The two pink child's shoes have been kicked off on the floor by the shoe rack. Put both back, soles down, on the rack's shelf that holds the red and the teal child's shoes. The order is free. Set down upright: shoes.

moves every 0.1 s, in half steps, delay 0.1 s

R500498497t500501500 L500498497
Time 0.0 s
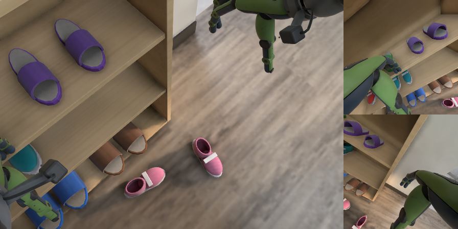C568 R533613333500600500430500572118t515472641i523610644m506610644e594487269 L441613267500600500570500428118t515527641i523390644m506390644e459492177

R502510496499506501500t500506502i500494500m500494500
R502528493495514507500t500509502i500488500m500488500
R502552487492524509500t500509501
R504570483489532515500t500508502i500499501m500500501
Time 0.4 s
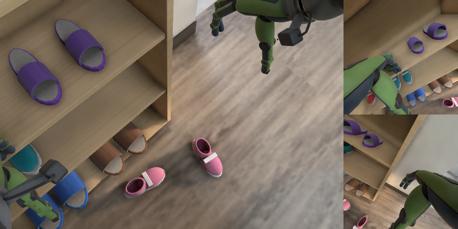C568 R533616333499600499433500574107t515479643i523602644m506602644e594487269 L441613267500600500570500428118t515527641i523390644m506390644e459492177

R504584480489538518500t500518503i499493501m500497500 L500498500
R504592478488542519500t500501500i500499500m500498500
R506596476489544521500
R506598476490544522500t500491498
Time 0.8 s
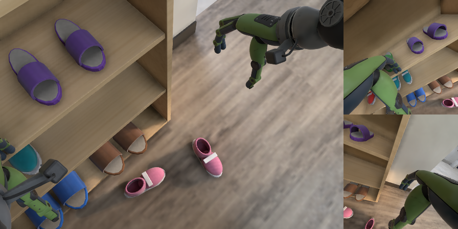C568 R533628330489599494449500586092t515490645i523597644m506598644e595494276 L441613267500600500570500428118t515527641i523390644m506390644e459492177

R507600475492546524500t500496499
R506602473492546524500
R506600473493546525500t500500499
R506600471493546525500t500499499
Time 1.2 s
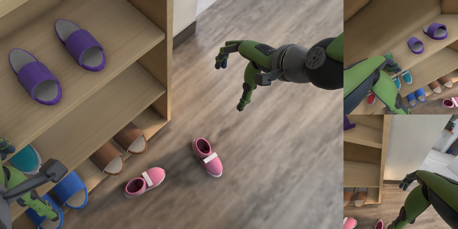C568 R533643326476597493470500595099t515484644i523599644m506598644e599506286 L441613267500600500570500428118t515527641i523390644m506390644e459492177

R506600471496546525500e536624562
R506602471498546525500
R505602469500546527500
R505602469501546526500
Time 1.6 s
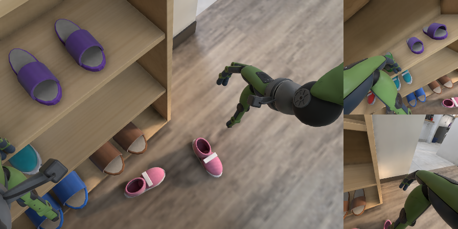C568 R533659323462593498494500600100t515483643i523599644m506598644e603523295 L441613267500600500570500428118t515527641i523390644m506390644e459492177

R505602469501544526500
R505602469504546526500
R505602469506546524500
R503602468507546523500
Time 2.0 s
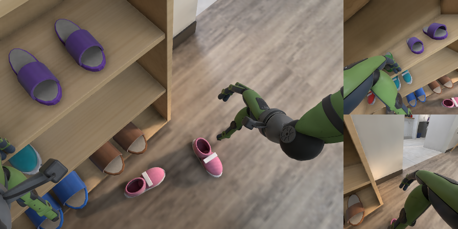C568 R533674319451587508517500598100t515483643i523599644m506598644e607545302 L441613267500600500570500428118t515527641i523390644m506390644e459492177

R502602469508546525500e511680501
R502604466510546523500e509684489
R502604466511546525500
R501604465513546523500
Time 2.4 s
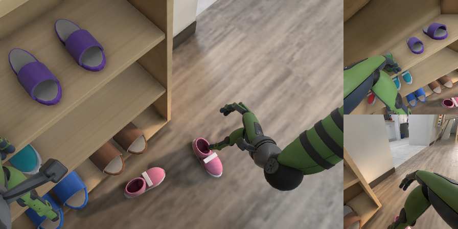C568 R534690315445580524540500592100t515483643i523599644m506598644e609571303 L441613267500600500570500428118t515527641i523390644m506390644e459492177

R501604467514546522500
R498604467516546521500
R498608470516546518500
R495612473516546518500
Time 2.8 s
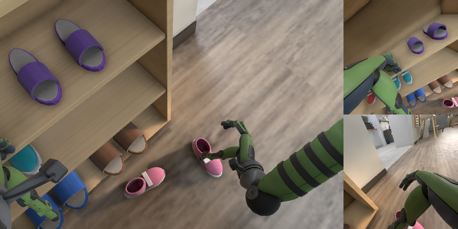C568 R533705312444571543561500580100t515483643i523599644m506598644e608598298 L441613267500600500570500428118t515527641i523390644m506390644e459492177

R491614481517542517500e458654420
R488614489516538515500
R487604501515532511500
R485592508511526509500
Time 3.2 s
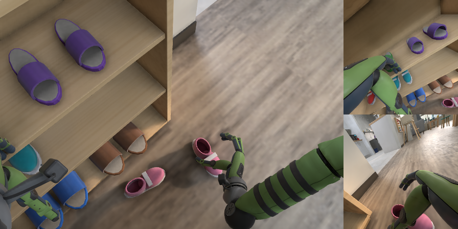C568 R532722310449562560576500565100t515483643i523599644m506598644e602621287 L441613267500600500570500428118t515527641i523390644m506390644e459492177

R488566511508518506500
R493540507
hold
R499504501500502500500
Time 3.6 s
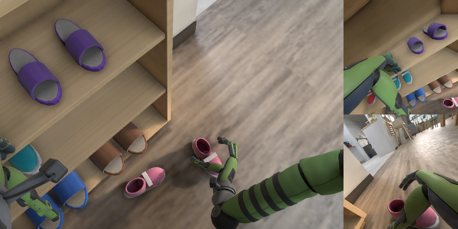C568 R531732312453557567582500557100t515483643i523599644m506598644e595633279 L441613267500600500570500428118t515527641i523390644m506390644e459492177

hold
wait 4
R499496501
hold
hold
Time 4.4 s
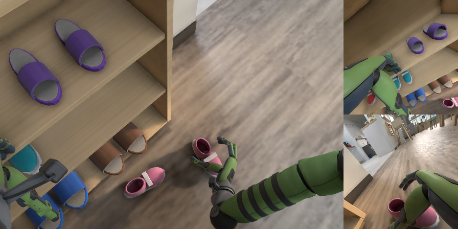C568 R531732312454557568583500557100t515483643i523599644m506598644e595634278 L441613267500600500570500428118t515527641i523390644m506390644e459492177

hold
R500500500t500499500
R498514504t500502502i500495500m500494500
R495530510501502499500t500507502i500489500m500488500
R492544515t500510500i500489500m500488500
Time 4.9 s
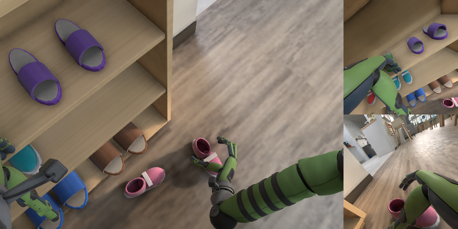C568 R530733312454557568583500556100t515483644i523598644m506597644e595634278 L441613267500600500570500428118t515527641i523390644m506390644e459492177

R492550518t500513500i500489500m500488500
R493548517500502500500t500508499i500488500m500488500
R494542514t500503498i500488500m500488500
R495528510t500506499i500488500m500488500
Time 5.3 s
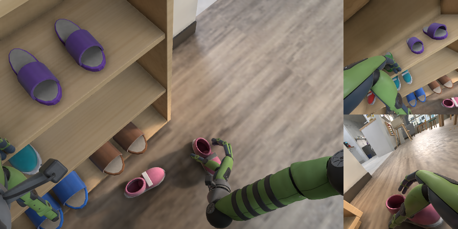C568 R529740315455557568583499556074t515493646i523583644m506581644e590637275 L441613267500600500570500428118t515527641i523390644m506390644e459492177

Rt500506501i500488500m500493500
Rt500511502i500494500m500494500
Rt500499499m500499499
Rt500510502i499493498m500495498
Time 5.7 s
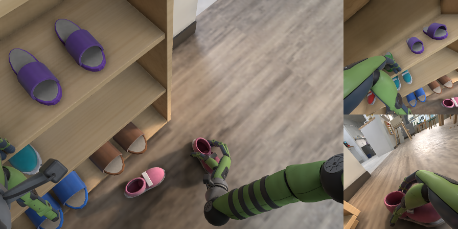C568 R529743316455557568583500555056t515499645i523570644m506571644e588639273 L441613267500600500570500428118t515527641i523390644m506390644e459492177

Rt500523503i498484494m500490496
Rt501536504i498479493m500487496
Rt501533503i498480493
Rt501533502i497476492m499485496
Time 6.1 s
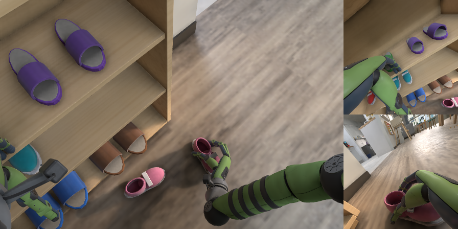C568 R529743316455557568583500555051t515503646i523569644m506570643e588639273 L441613267500600500570500428118t515527641i523390644m506390644e459492177

Ri497475491m499484495
hold
hold
R499472501499496501500
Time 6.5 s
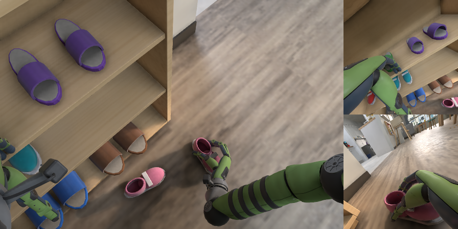C568 R529743316455557568583499555048t515506648i524569644m506570644e588639273 L441613267500600500570500428118t515527641i523390644m506390644e459492177

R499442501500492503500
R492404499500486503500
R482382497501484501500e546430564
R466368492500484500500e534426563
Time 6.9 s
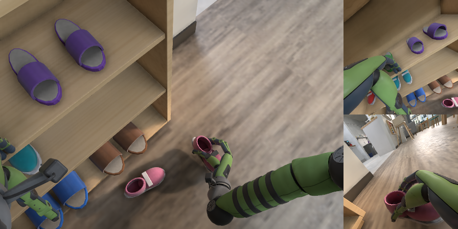C568 R528735316452557566581500559047t514507648i524569644m506569644e591635277 L441613267500600500570500428118t515527641i523390644m506390644e459492177

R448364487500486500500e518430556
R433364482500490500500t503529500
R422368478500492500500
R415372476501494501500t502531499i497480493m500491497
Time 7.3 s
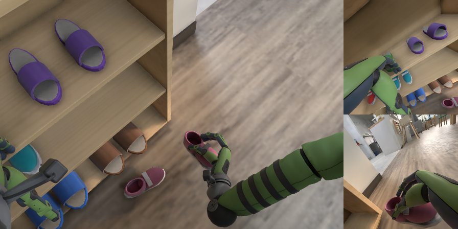C568 R520715314447558563577501564016t515524649i522552639m505558640e595624286 L441613267500600500570500428118t515527641i523390644m506390644e459492177

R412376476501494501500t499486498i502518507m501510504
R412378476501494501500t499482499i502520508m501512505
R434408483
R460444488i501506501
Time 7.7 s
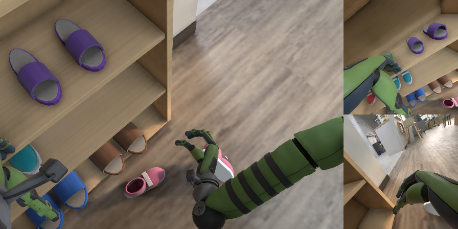C568 R507697310445557561575501566030t515519647i523564643m506565643e590617291 L441613267500600500570500428118t515527641i523390644m506390644e459492177

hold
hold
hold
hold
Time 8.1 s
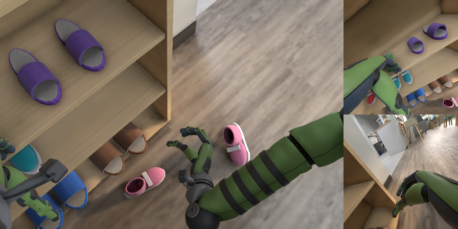C568 R504692309445557561574501567036t515515647i523566643m506566644e587614293 L441613267500600500570500428118t515527641i523390644m506390644e459492177

hold
hold
R527510506500506500500t500498500i500502501m500502500
R555522510501514499500t500492499i500507500m500508500
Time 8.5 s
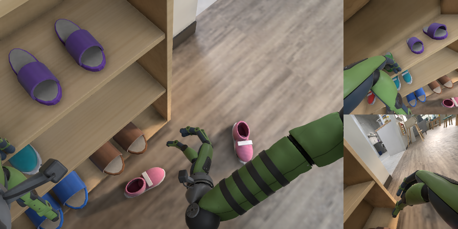C568 R504692309445557561574501567036t515515647i523566643m506566644e587614293 L441613267500600500570500428118t515527641i523390644m506390644e459492177

R587536517501522499500t500487498i500513500m500513500
R609544521501528499500t500484498i500516500m500516500
R623550524500532500500t500483497i500518500m500517500
R633554526500534500500t500483499i500518500m500517500
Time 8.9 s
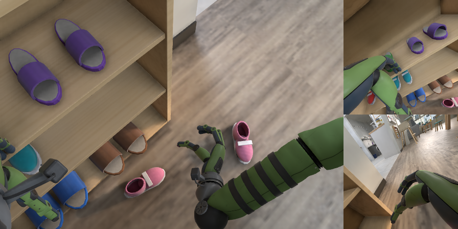C568 R517698312452557567581500559065t515501645i523581644m506581644e592617291 L441613267500600500570500428118t515527641i523390644m506390644e459492177

R636558527500536500500t500485499i500514500m500514500e574530469
R637558528500536500500t501496501e574530466
R637558528500536500500t500495499e572530463
R637558528499536499500t500495499
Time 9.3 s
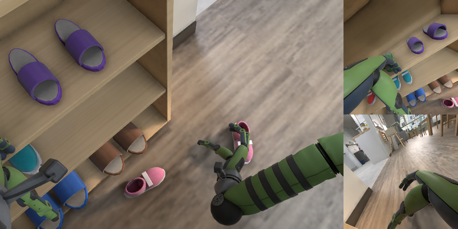C568 R537706317465557574590500543096t515487645i523598644m507598644e603621287 L441613267500600500570500428118t515527641i523390644m506390644e459492177

R634564531499536499500t500495498
R626572533499536499500
R603582534500534500500t500500498
R577588536500530500500
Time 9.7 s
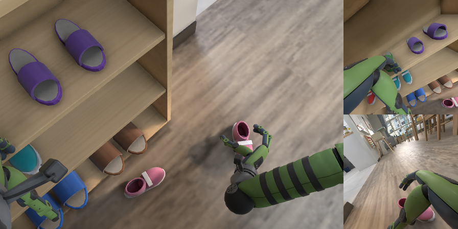C568 R558717322479558579597500526100t515483643i523598644m507598644e612624282 L441613267500600500570500428118t515527641i523390644m506390644e459492177

R546586534500522500500
R522578528500516500500
R507554520
hold
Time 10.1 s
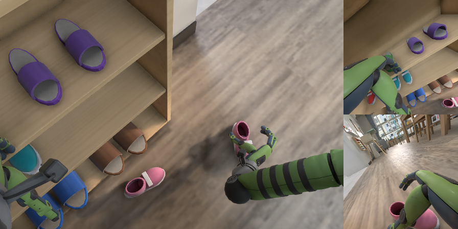C568 R566730327488557581599500514099t515484643i523598644m506598644e611631277 L441613267500600500570500428118t515527641i523390644m506390644e459492177

hold
hold
hold
hold
R498514504t500502502i500498500m500497500
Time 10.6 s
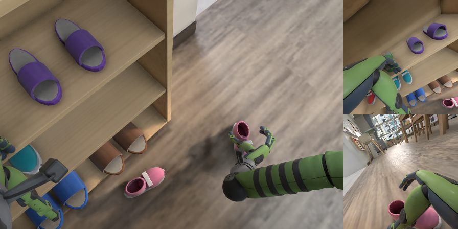C568 R566732328489557581599500513099t515484643i523598644m506598644e608633276 L441613267500600500570500428118t515527641i523390644m506390644e459492177

R497530508500500497500t500505503i500492500m500492500
R495544512t500512501i500489500m500488500e453516496
R495550515t500512500i500489500m500488500e447518494
R495546515i500488500m500488500
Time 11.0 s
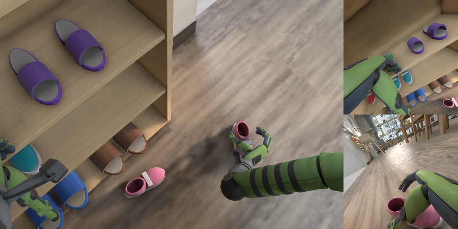C568 R566737329490558581599499513082t515492645i523589644m506589644e605635275 L441613267500600500570500428118t515527641i523390644m506390644e459492177

R495540512500500500500i500488500m500488500
R497526508i500488500m500488500
R498514504t500505498i500487499m500487499
Rt500506501i500494500m500494500
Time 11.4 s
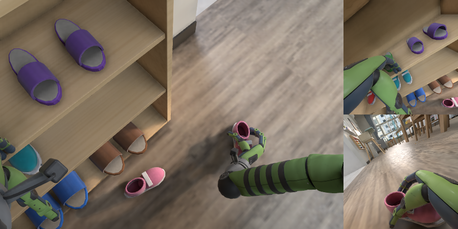C568 R565743331490557581599499513063t515496644i523575644m506574644e599638274 L441613267500600500570500428118t515527641i523390644m506390644e459492177

Rt500511502i500494500m500499500
Rt500506501i499497499m500498499
Rt500518503i498488496m499492497
Rt500529503i497480493m499487495
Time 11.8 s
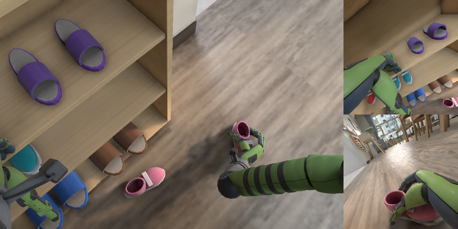C568 R565743331490558581599499513055t515501645i523570644m507571644e598638273 L441613267500600500570500428118t515527641i523390644m506390644e459492177

Rt501534503i498478492m499486495
Rt501534502i498476492m500484495
Ri498475492
Rt501530501
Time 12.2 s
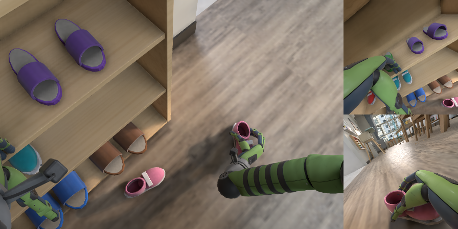C568 R565743331490558581599499513049t515506647i524569644m506570644e598638273 L441613267500600500570500428118t515527641i523390644m506390644e459492177

hold
hold
R501470501500494503500
R497438500500488503500
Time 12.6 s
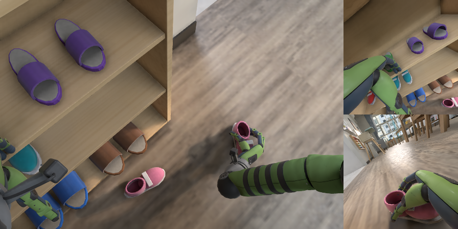C568 R565743331490558581599499513048t514506647i524569644m506570644e598638273 L441613267500600500570500428118t515527641i523390644m506390644e459492177

R487400498500482503500
R472380490500478503500t503529501
R449374481501476501500
R427376472501474501500e518434548
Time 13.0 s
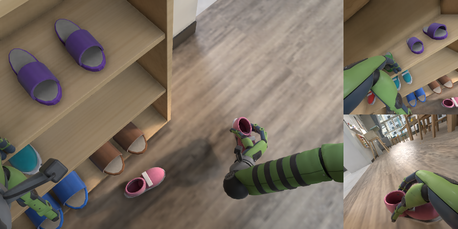C568 R562730331482558580598501521048t514506647i524569644m506570644e605630280 L441613267500600500570500428118t515527641i523390644m506390644e459492177

R404386465500474500500e493448541
R393394461500476500500
R385400460500476500500t504529501
R383404459503476500500
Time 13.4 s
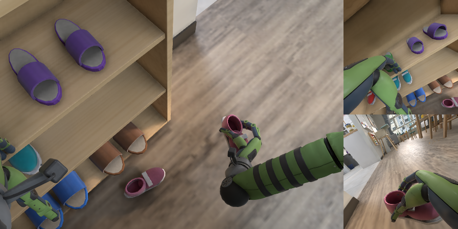C568 R548713326472558577594501534048t514506647i524569644m506570644e607621287 L441613267500600500570500428118t515527641i523390644m506390644e459492177

R382404460503476500500
R382404458503476500500
R382404458500476500500e440468526
R381404459500476500500e439466525
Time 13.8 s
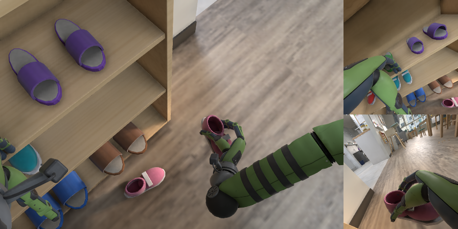C568 R530699319463557573589500545048t516506647i524569644m506569644e599615292 L441613267500600500570500428118t515527641i523390644m506390644e459492177

R381406459500476500500e436466522
R381404459501476501500e432464520
R381406459501476501500e428464518
R382404460501476501500e427462517
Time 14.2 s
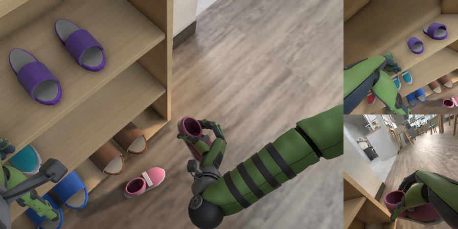C568 R511685313454557568583501556048t516506647i524569644m506569644e589610295 L441613267500600500570500428118t515527641i523390644m506390644e459492177

R385408461500476500500e427460514
R390412461500476500500e430460511
R402422464500480500500e439464509
R418432471500482500500
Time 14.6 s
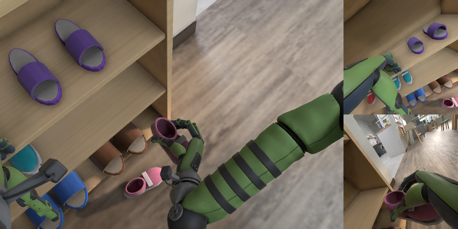C568 R494672307446557562576501566048t516506647i524569644m506569644e579604298 L441613267500600500570500428118t515527641i523390644m506390644e459492177

R445452480
hold
R486488494t502528501m499486495
hold
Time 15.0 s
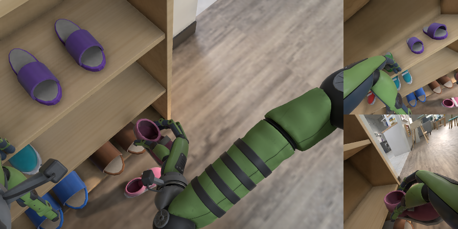C568 R485665304442557558571501570048t516506647i524569644m506569644e572600298 L441613267500600500570500428118t515527641i523390644m506390644e459492177

R499496499
hold
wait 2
R482498519501500499500
R462500539
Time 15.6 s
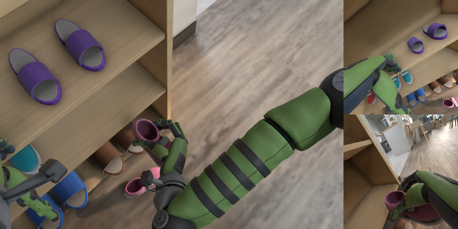C568 R485665303442557558571501570048t516506647i524569644m506569645e571600298 L441613267500600500570500428118t515527641i523390644m506390644e459492177

R438500560
R423500573
R411500584e452492491
R405500592e447494488
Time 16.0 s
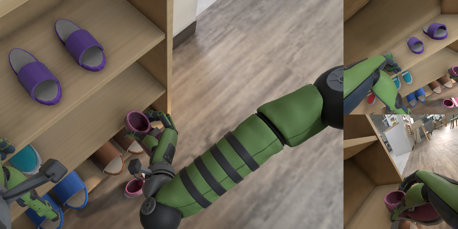C568 R477665311442557559571500570048t516506647i524569644m506569645e567598298 L441613267500600500570500428118t515527641i523390644m506390644e459492177

R402500595e441496485
R402498598e434492483
R407498594e435496480
R413498585
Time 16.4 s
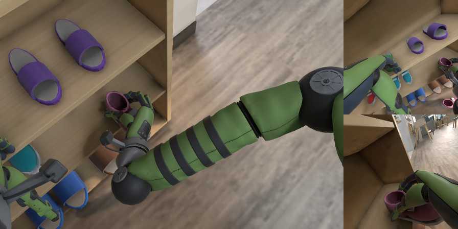C568 R463666325443557559571500570048t516506647i524569644m506569645e559597296 L441613267500600500570500428118t515527641i523390644m506390644e459492177

R425502575
R437506561
R453512547
R467516532
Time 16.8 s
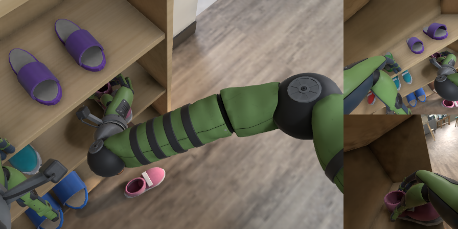C568 R451667337443557559571500570048t516506647i524569644m506569645e549597293 L441613267500600500570500428118t515527641i523390644m506390644e459492177

R482514519t501527501i496476491m500487496
hold
hold
R500500500
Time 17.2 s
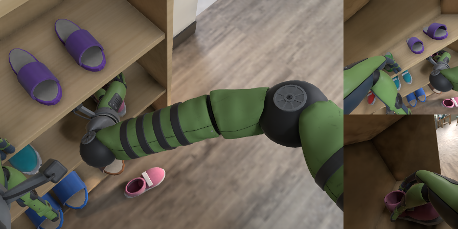C568 R447669341443557558571500570048t516506647i523569644m506569645e545598291 L441613267500600500570500428118t515527641i523390644m506390644e459492177

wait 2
Rt500513501i499487496m500493498
R500498500t500501500i500499500m500499500
Rt500499500i500501500m500501500
R500496500501500501500t500499500i500502500m500502500
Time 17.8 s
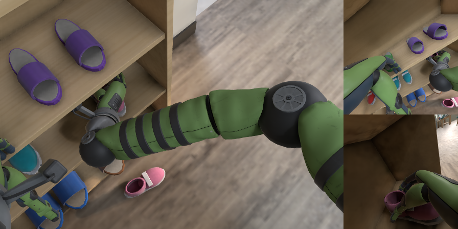C568 R447669341443557558571500570051t515504647i523570645m506570645e545598290 L441613267500600500570500428118t515527641i523390644m506390644e459492177

R503490497505500506500i500502499
R506480495511500512500t500499500i500502500m500502500
R511468488519500518500t500491498i499512499m500512499
R518458481521500521500t500483497i500519499m500516499
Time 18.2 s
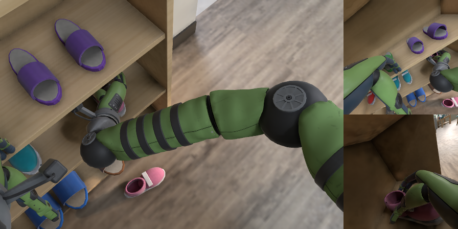C568 R447668341442555560571500570056t515502646i523573644m506573645e546598291 L441613267500600500570500428118t515527641i523390644m506390644e459492177

R539454460516500515500t500483498i500520499m500521498e541496519
R563452436505500506500t500486499i500516500m500517499e561488529
R585456412493500493500t500492499
R598462400485500486500t500495498i500504500m500504500
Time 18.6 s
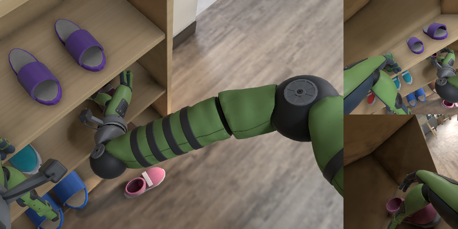C568 R451662337437545564571500570094t515485645i523595644m506594643e551598293 L441613267500600500570500428118t515527641i523390644m506390644e459492177

R606470390483500483500t500500498
R607478389484498485500t500501499e569488524
R606498390489492488500t500501499e568500517
R597520395493484493500t500501499e566510511
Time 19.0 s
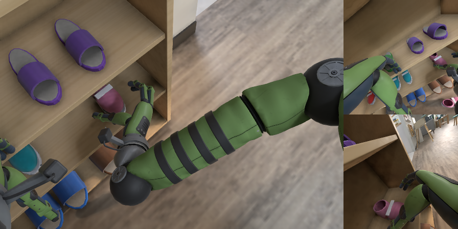C568 R466657321440553560571500570101t515483644i523599644m506598643e562594299 L441613267500600500570500428118t515527641i523390644m506390644e459492177

R575548415499472496500t500501500
R551570436499460499500
R527584458499452499500
R515590468499448499500
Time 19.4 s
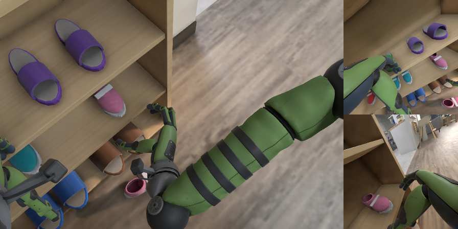C568 R478662307436557552563500578100t515483643i523599644m506598643e571595300 L441613267500600500570500428118t515527641i523390644m506390644e459492177

R506594473499446499500
R504594478500446500500
R503594479500444500500e525506502
R503594479500444500500e523512499
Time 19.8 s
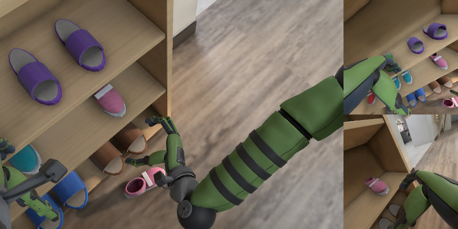C568 R479676302425557533539500592100t515483643i523599644m506598643e576594301 L441613267500600500570500428118t515527641i523390644m506390644e459492177

R503594479500444500500
R500594479499446499500
R500594479499446499500
R498594480499446499500
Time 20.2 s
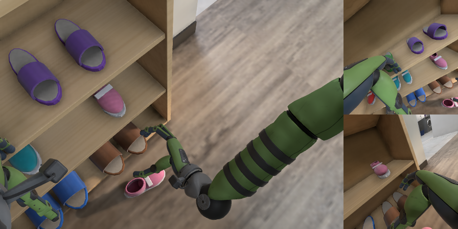C568 R479691297418557510512500599100t515483643i523599644m506598643e579596301 L441613267500600500570500428118t515527641i523390644m506390644e459492177

R498594480500444500500
R498596480500444500500
R497600479501444499500
R493604480501446499500
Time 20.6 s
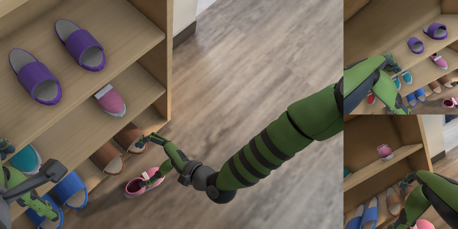C568 R478705293419556486483500599100t515483643i523599644m506598643e579600299 L441613267500600500570500428118t515527641i523390644m506390644e459492177

R486608478501450499500
R481610479500456497500
R478600482500464497500
R478586485500472497500
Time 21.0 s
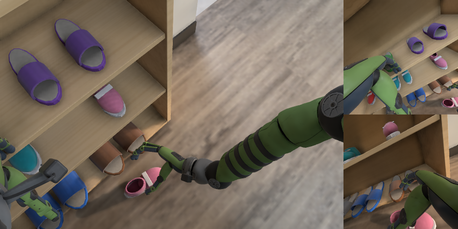C568 R476721289425557465458499591100t515483643i523599644m506598643e575610294 L441613267500600500570500428118t515527641i523390644m506390644e459492177

R485558489
R492532494
hold
hold
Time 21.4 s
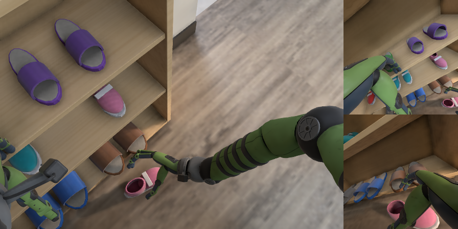C568 R474732286431557456447500585100t515483643i523599644m506598643e569618289 L441613267500600500570500428118t515527641i523390644m506390644e459492177

hold
hold
R493512495t500502500i500497500m500497500
R488528489t499503502i500491500m500491500
R483544483t500511501i500488500m500488500
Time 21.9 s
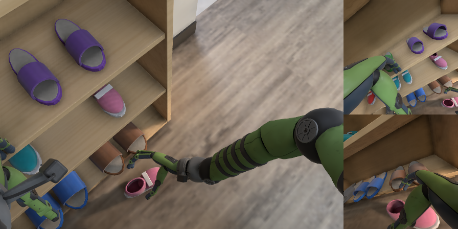C568 R474733286431557457447500585099t515484643i523598644m506598643e568619288 L441613267500600500570500428118t515527641i523390644m506390644e459492177

R480548483i500488500m500488500
R481546482t500510500i500488500m500488500
R484540485500502500500i500488500m500488500
R491528490i500488500m500488500
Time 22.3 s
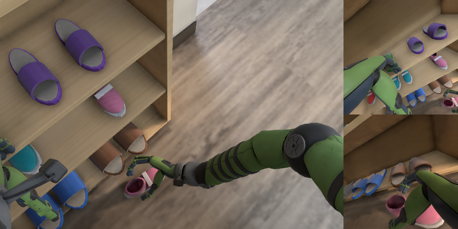C568 R471740284431557456447500585075t515493646i523584644m506583644e564625282 L441613267500600500570500428118t515527641i523390644m506390644e459492177

Rt500506498i500488500m500488500
Rt500506500i500495500m500495500
R499500499i500495500m500501500
Rt500506501i500497499m500497499
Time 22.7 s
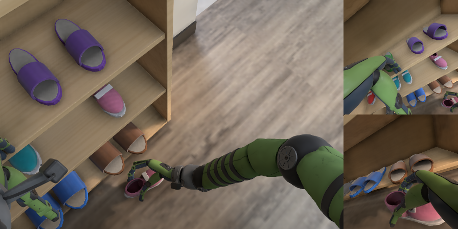C568 R470743283430557457447500585058t515498644i523570644m506572644e563629279 L441613267500600500570500428118t515527641i523390644m506390644e459492177

Rt500517503i499488496m500492497
Rt500531504i498480493m500487496
Rt501534504i498479493m500486496
Rt501534503i497477493m500485496
Rt501531501i497476492m500484495
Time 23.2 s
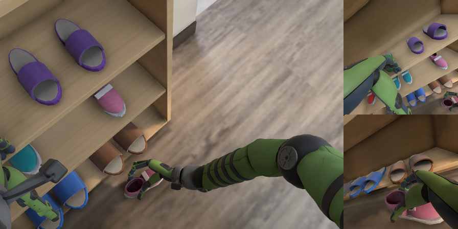C568 R470743283430557457448500585049t515506648i523569644m506572644e563629279 L441613267500600500570500428118t515527641i523390644m506390644e459492177

Rt500528500
hold
hold
R499472499500504500500
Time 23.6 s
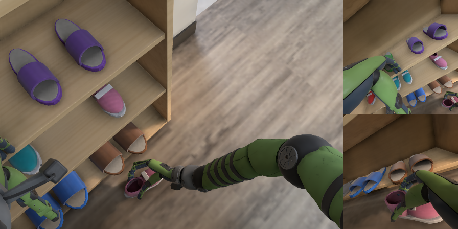C568 R470743283430557457448500585049t515506647i523569644m506572644e563629279 L441613267500600500570500428118t515527641i523390644m506390644e459492177

R499438499500510500500
R499400499500522500500
R499372496500530500500
R496364493499540501500t503528501
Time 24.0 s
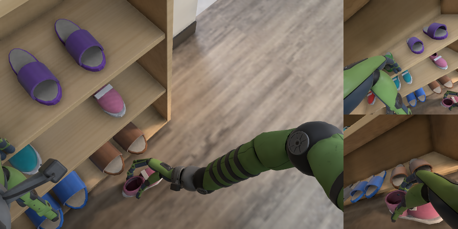C568 R470735283427557462453500588049t514506647i523569644m506572644e566624284 L441613267500600500570500428118t515527641i523390644m506390644e459492177

R495364491499546501500
R495376491500550500500
R495386491499552499500
R492392491499552499500
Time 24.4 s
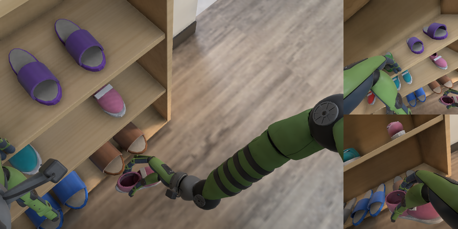C568 R468715283420557480475500597049t514506647i523569644m506571644e573613293 L441613267500600500570500428118t515527641i523390644m506390644e459492177

R492396491499552499500
R491396490500554500500
R489396491501554499500
R488396489501554499500
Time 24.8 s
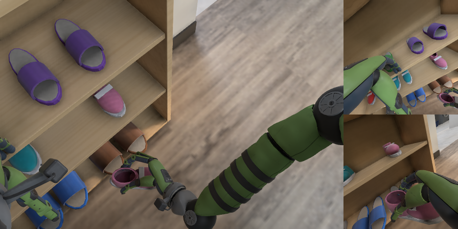C568 R467699283418557502503501600049t515506647i523569644m506571644e573609295 L441613267500600500570500428118t515527641i523390644m506390644e459492177

R486396491501554499500
R486396491500554500500
R486396491500554500500
R486398491500552500500e453526475
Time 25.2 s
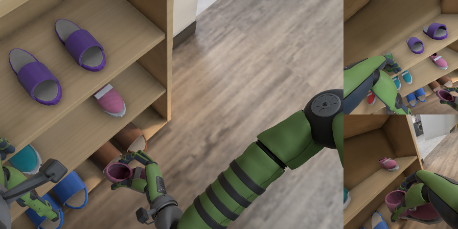C568 R465684283422558525530500595049t515506647i523569644m506571644e569610293 L441613267500600500570500428118t515527641i523390644m506390644e459492177

R486402491500550500500t503528501m499485495e446524473
R488414492501546501500e439510477
R489426494501540501500e434492483
R492448497e447484491
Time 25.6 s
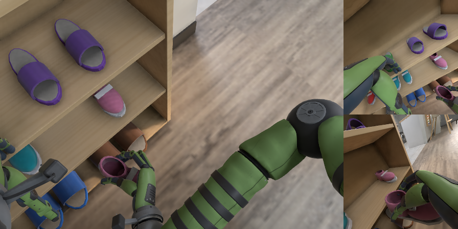C568 R464670283431558543553501585049t515506647i523569644m505571644e562613290 L441613267500600500570500428118t515527641i523390644m506390644e459492177

Re466486495
hold
hold
R500496500500502500500
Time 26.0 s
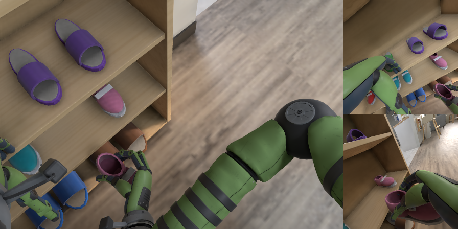C568 R463665283435557549560500580049t516506647i523569644m505571644e556611289 L441613267500600500570500428118t515527641i523390644m506390644e459492177

hold
hold
R479498521t501527501e478474506
R456500544e466460506
R428498572e457454506
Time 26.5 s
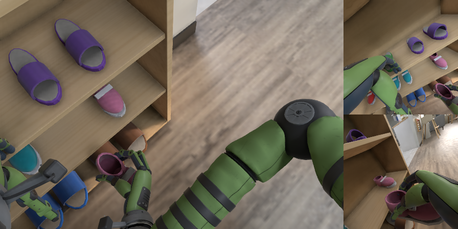C568 R463665283435557550561500579049t515506647i523569644m505571644e555610289 L441613267500600500570500428118t515527641i523390644m506390644e459492177

R413500588e456464499
R400498602e454472493
R396498609e450478486
R394498607i498477492m501486496e446482481
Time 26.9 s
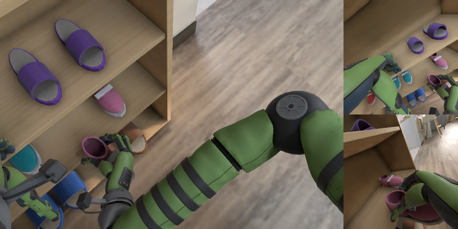C568 R451666295435557550561500579049t515506647i523569644m505571644e548604289 L441613267500600500570500428118t515527641i523390644m506390644e459492177

R397498604500500500500e443486475
R409502594
R423504579
R443512559
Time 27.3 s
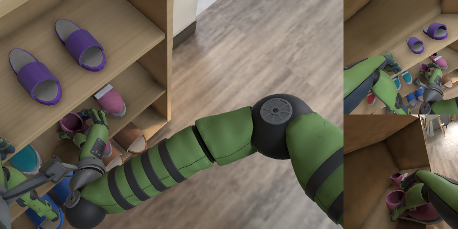C568 R436666311435558550561500579049t515506647i524569644m506571645e540602286 L441613267500600500570500428118t515527641i523390644m506390644e459492177

R461518540
R479518524
hold
hold
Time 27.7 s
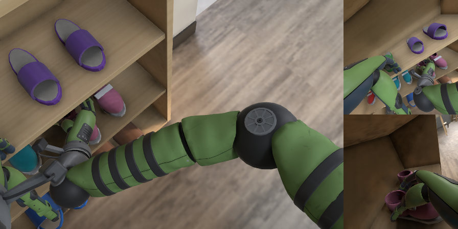C568 R428669319435558550561500579049t515506647i524569644m507571645e534602283 L441613267500600500570500428118t515527641i523390644m506390644e459492177

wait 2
R500498500t501519501i497482494m499489496
Rt500506501i499494499m500496499
Rt500499500i500501500m500501500
R500496500501500501500
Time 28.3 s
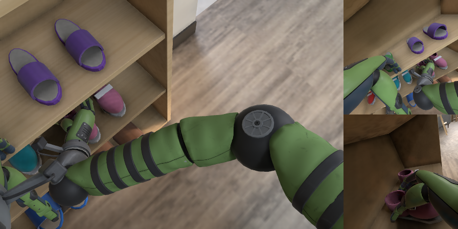C568 R428669320435558550561500579051t515505647i523569644m506572645e534602282 L441613267500600500570500428118t515527641i523390644m506390644e459492177

R503486497505500506500t500499500i500502500m500502500
R506474495511500512500t500499500i500502500m500502500
R512458489514500519500t500495499i500507499m500507499
R519448486517500522500t500487497i500518499m500516499
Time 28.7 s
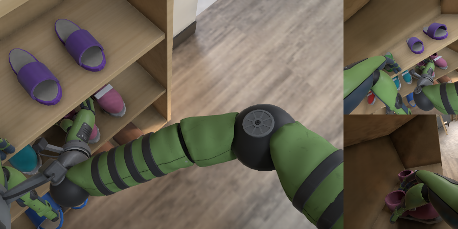C568 R428668319434555551561500579056t515502647i524572645m506574645e534602283 L441613267500600500570500428118t515527641i523390644m506390644e459492177

R540446467t500485499i499520499m500518499
R564448449507500507500t500483498i499520500m500518499e553490536
R588458430496500496500t500490499e563488541
R604468418488500484500t500492497e568488541
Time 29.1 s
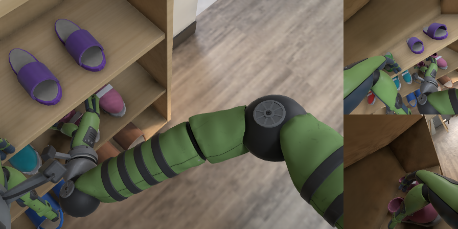C568 R432660316430546555561500579090t515488646i523593644m506593644e539600286 L441613267500600500570500428118t515527641i523390644m506390644e459492177

R612476409486500481500t500498498e564488536
R615480403487500482500t500499499e561496529
R612482398491500487500t500502499e553504520
R608482396t500501499
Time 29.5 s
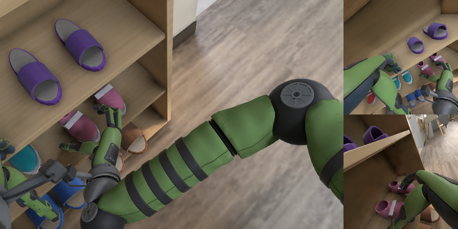C568 R448656303433554552561500579102t515482644i523599644m506599644e549599292 L441613267500600500570500428118t515527641i523390644m506390644e459492177

R597484401
R585488409499500499500e489456512
R573490422e450402513
R565490434e424368508
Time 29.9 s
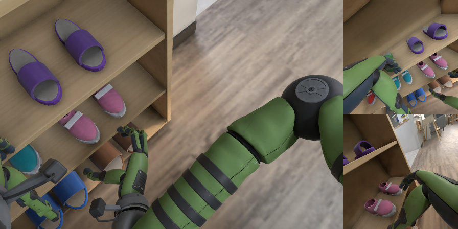C568 R464654288435557550561500579101t515483643i523599644m506599644e555599294 L441613267500600500570500428118t515527641i523390644m506390644e459492177

R550490453e432392499
R533492474e455432494
Re479466497
hold
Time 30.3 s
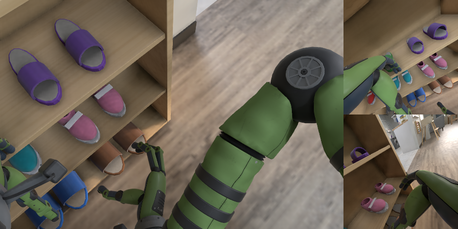C568 R472653280434557550561500579101t515483643i523599644m506599644e545583295 L441613267500600500570500428118t515527641i523390644m506390644e459492177

hold
hold
hold
hold
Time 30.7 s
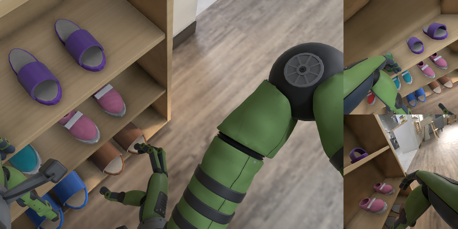C568 R473653279435557550561500579101t515483643i523599644m506599644e544581295 L441613267500600500570500428118t515527641i523390644m506390644e459492177

hold
hold
hold
hold
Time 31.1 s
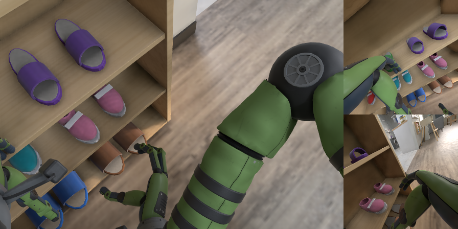C568 R472653279435557550561500579101t515483643i523599644m506599644e544581295 L441613267500600500570500428118t515527641i523390644m506390644e459492177

hold
hold
hold
hold
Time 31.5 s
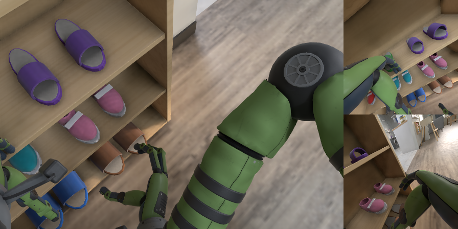C568 R472653279435557550561500579101t515483643i523599644m506599644e544581295 L441613267500600500570500428118t515527641i523390644m506390644e459492177

done
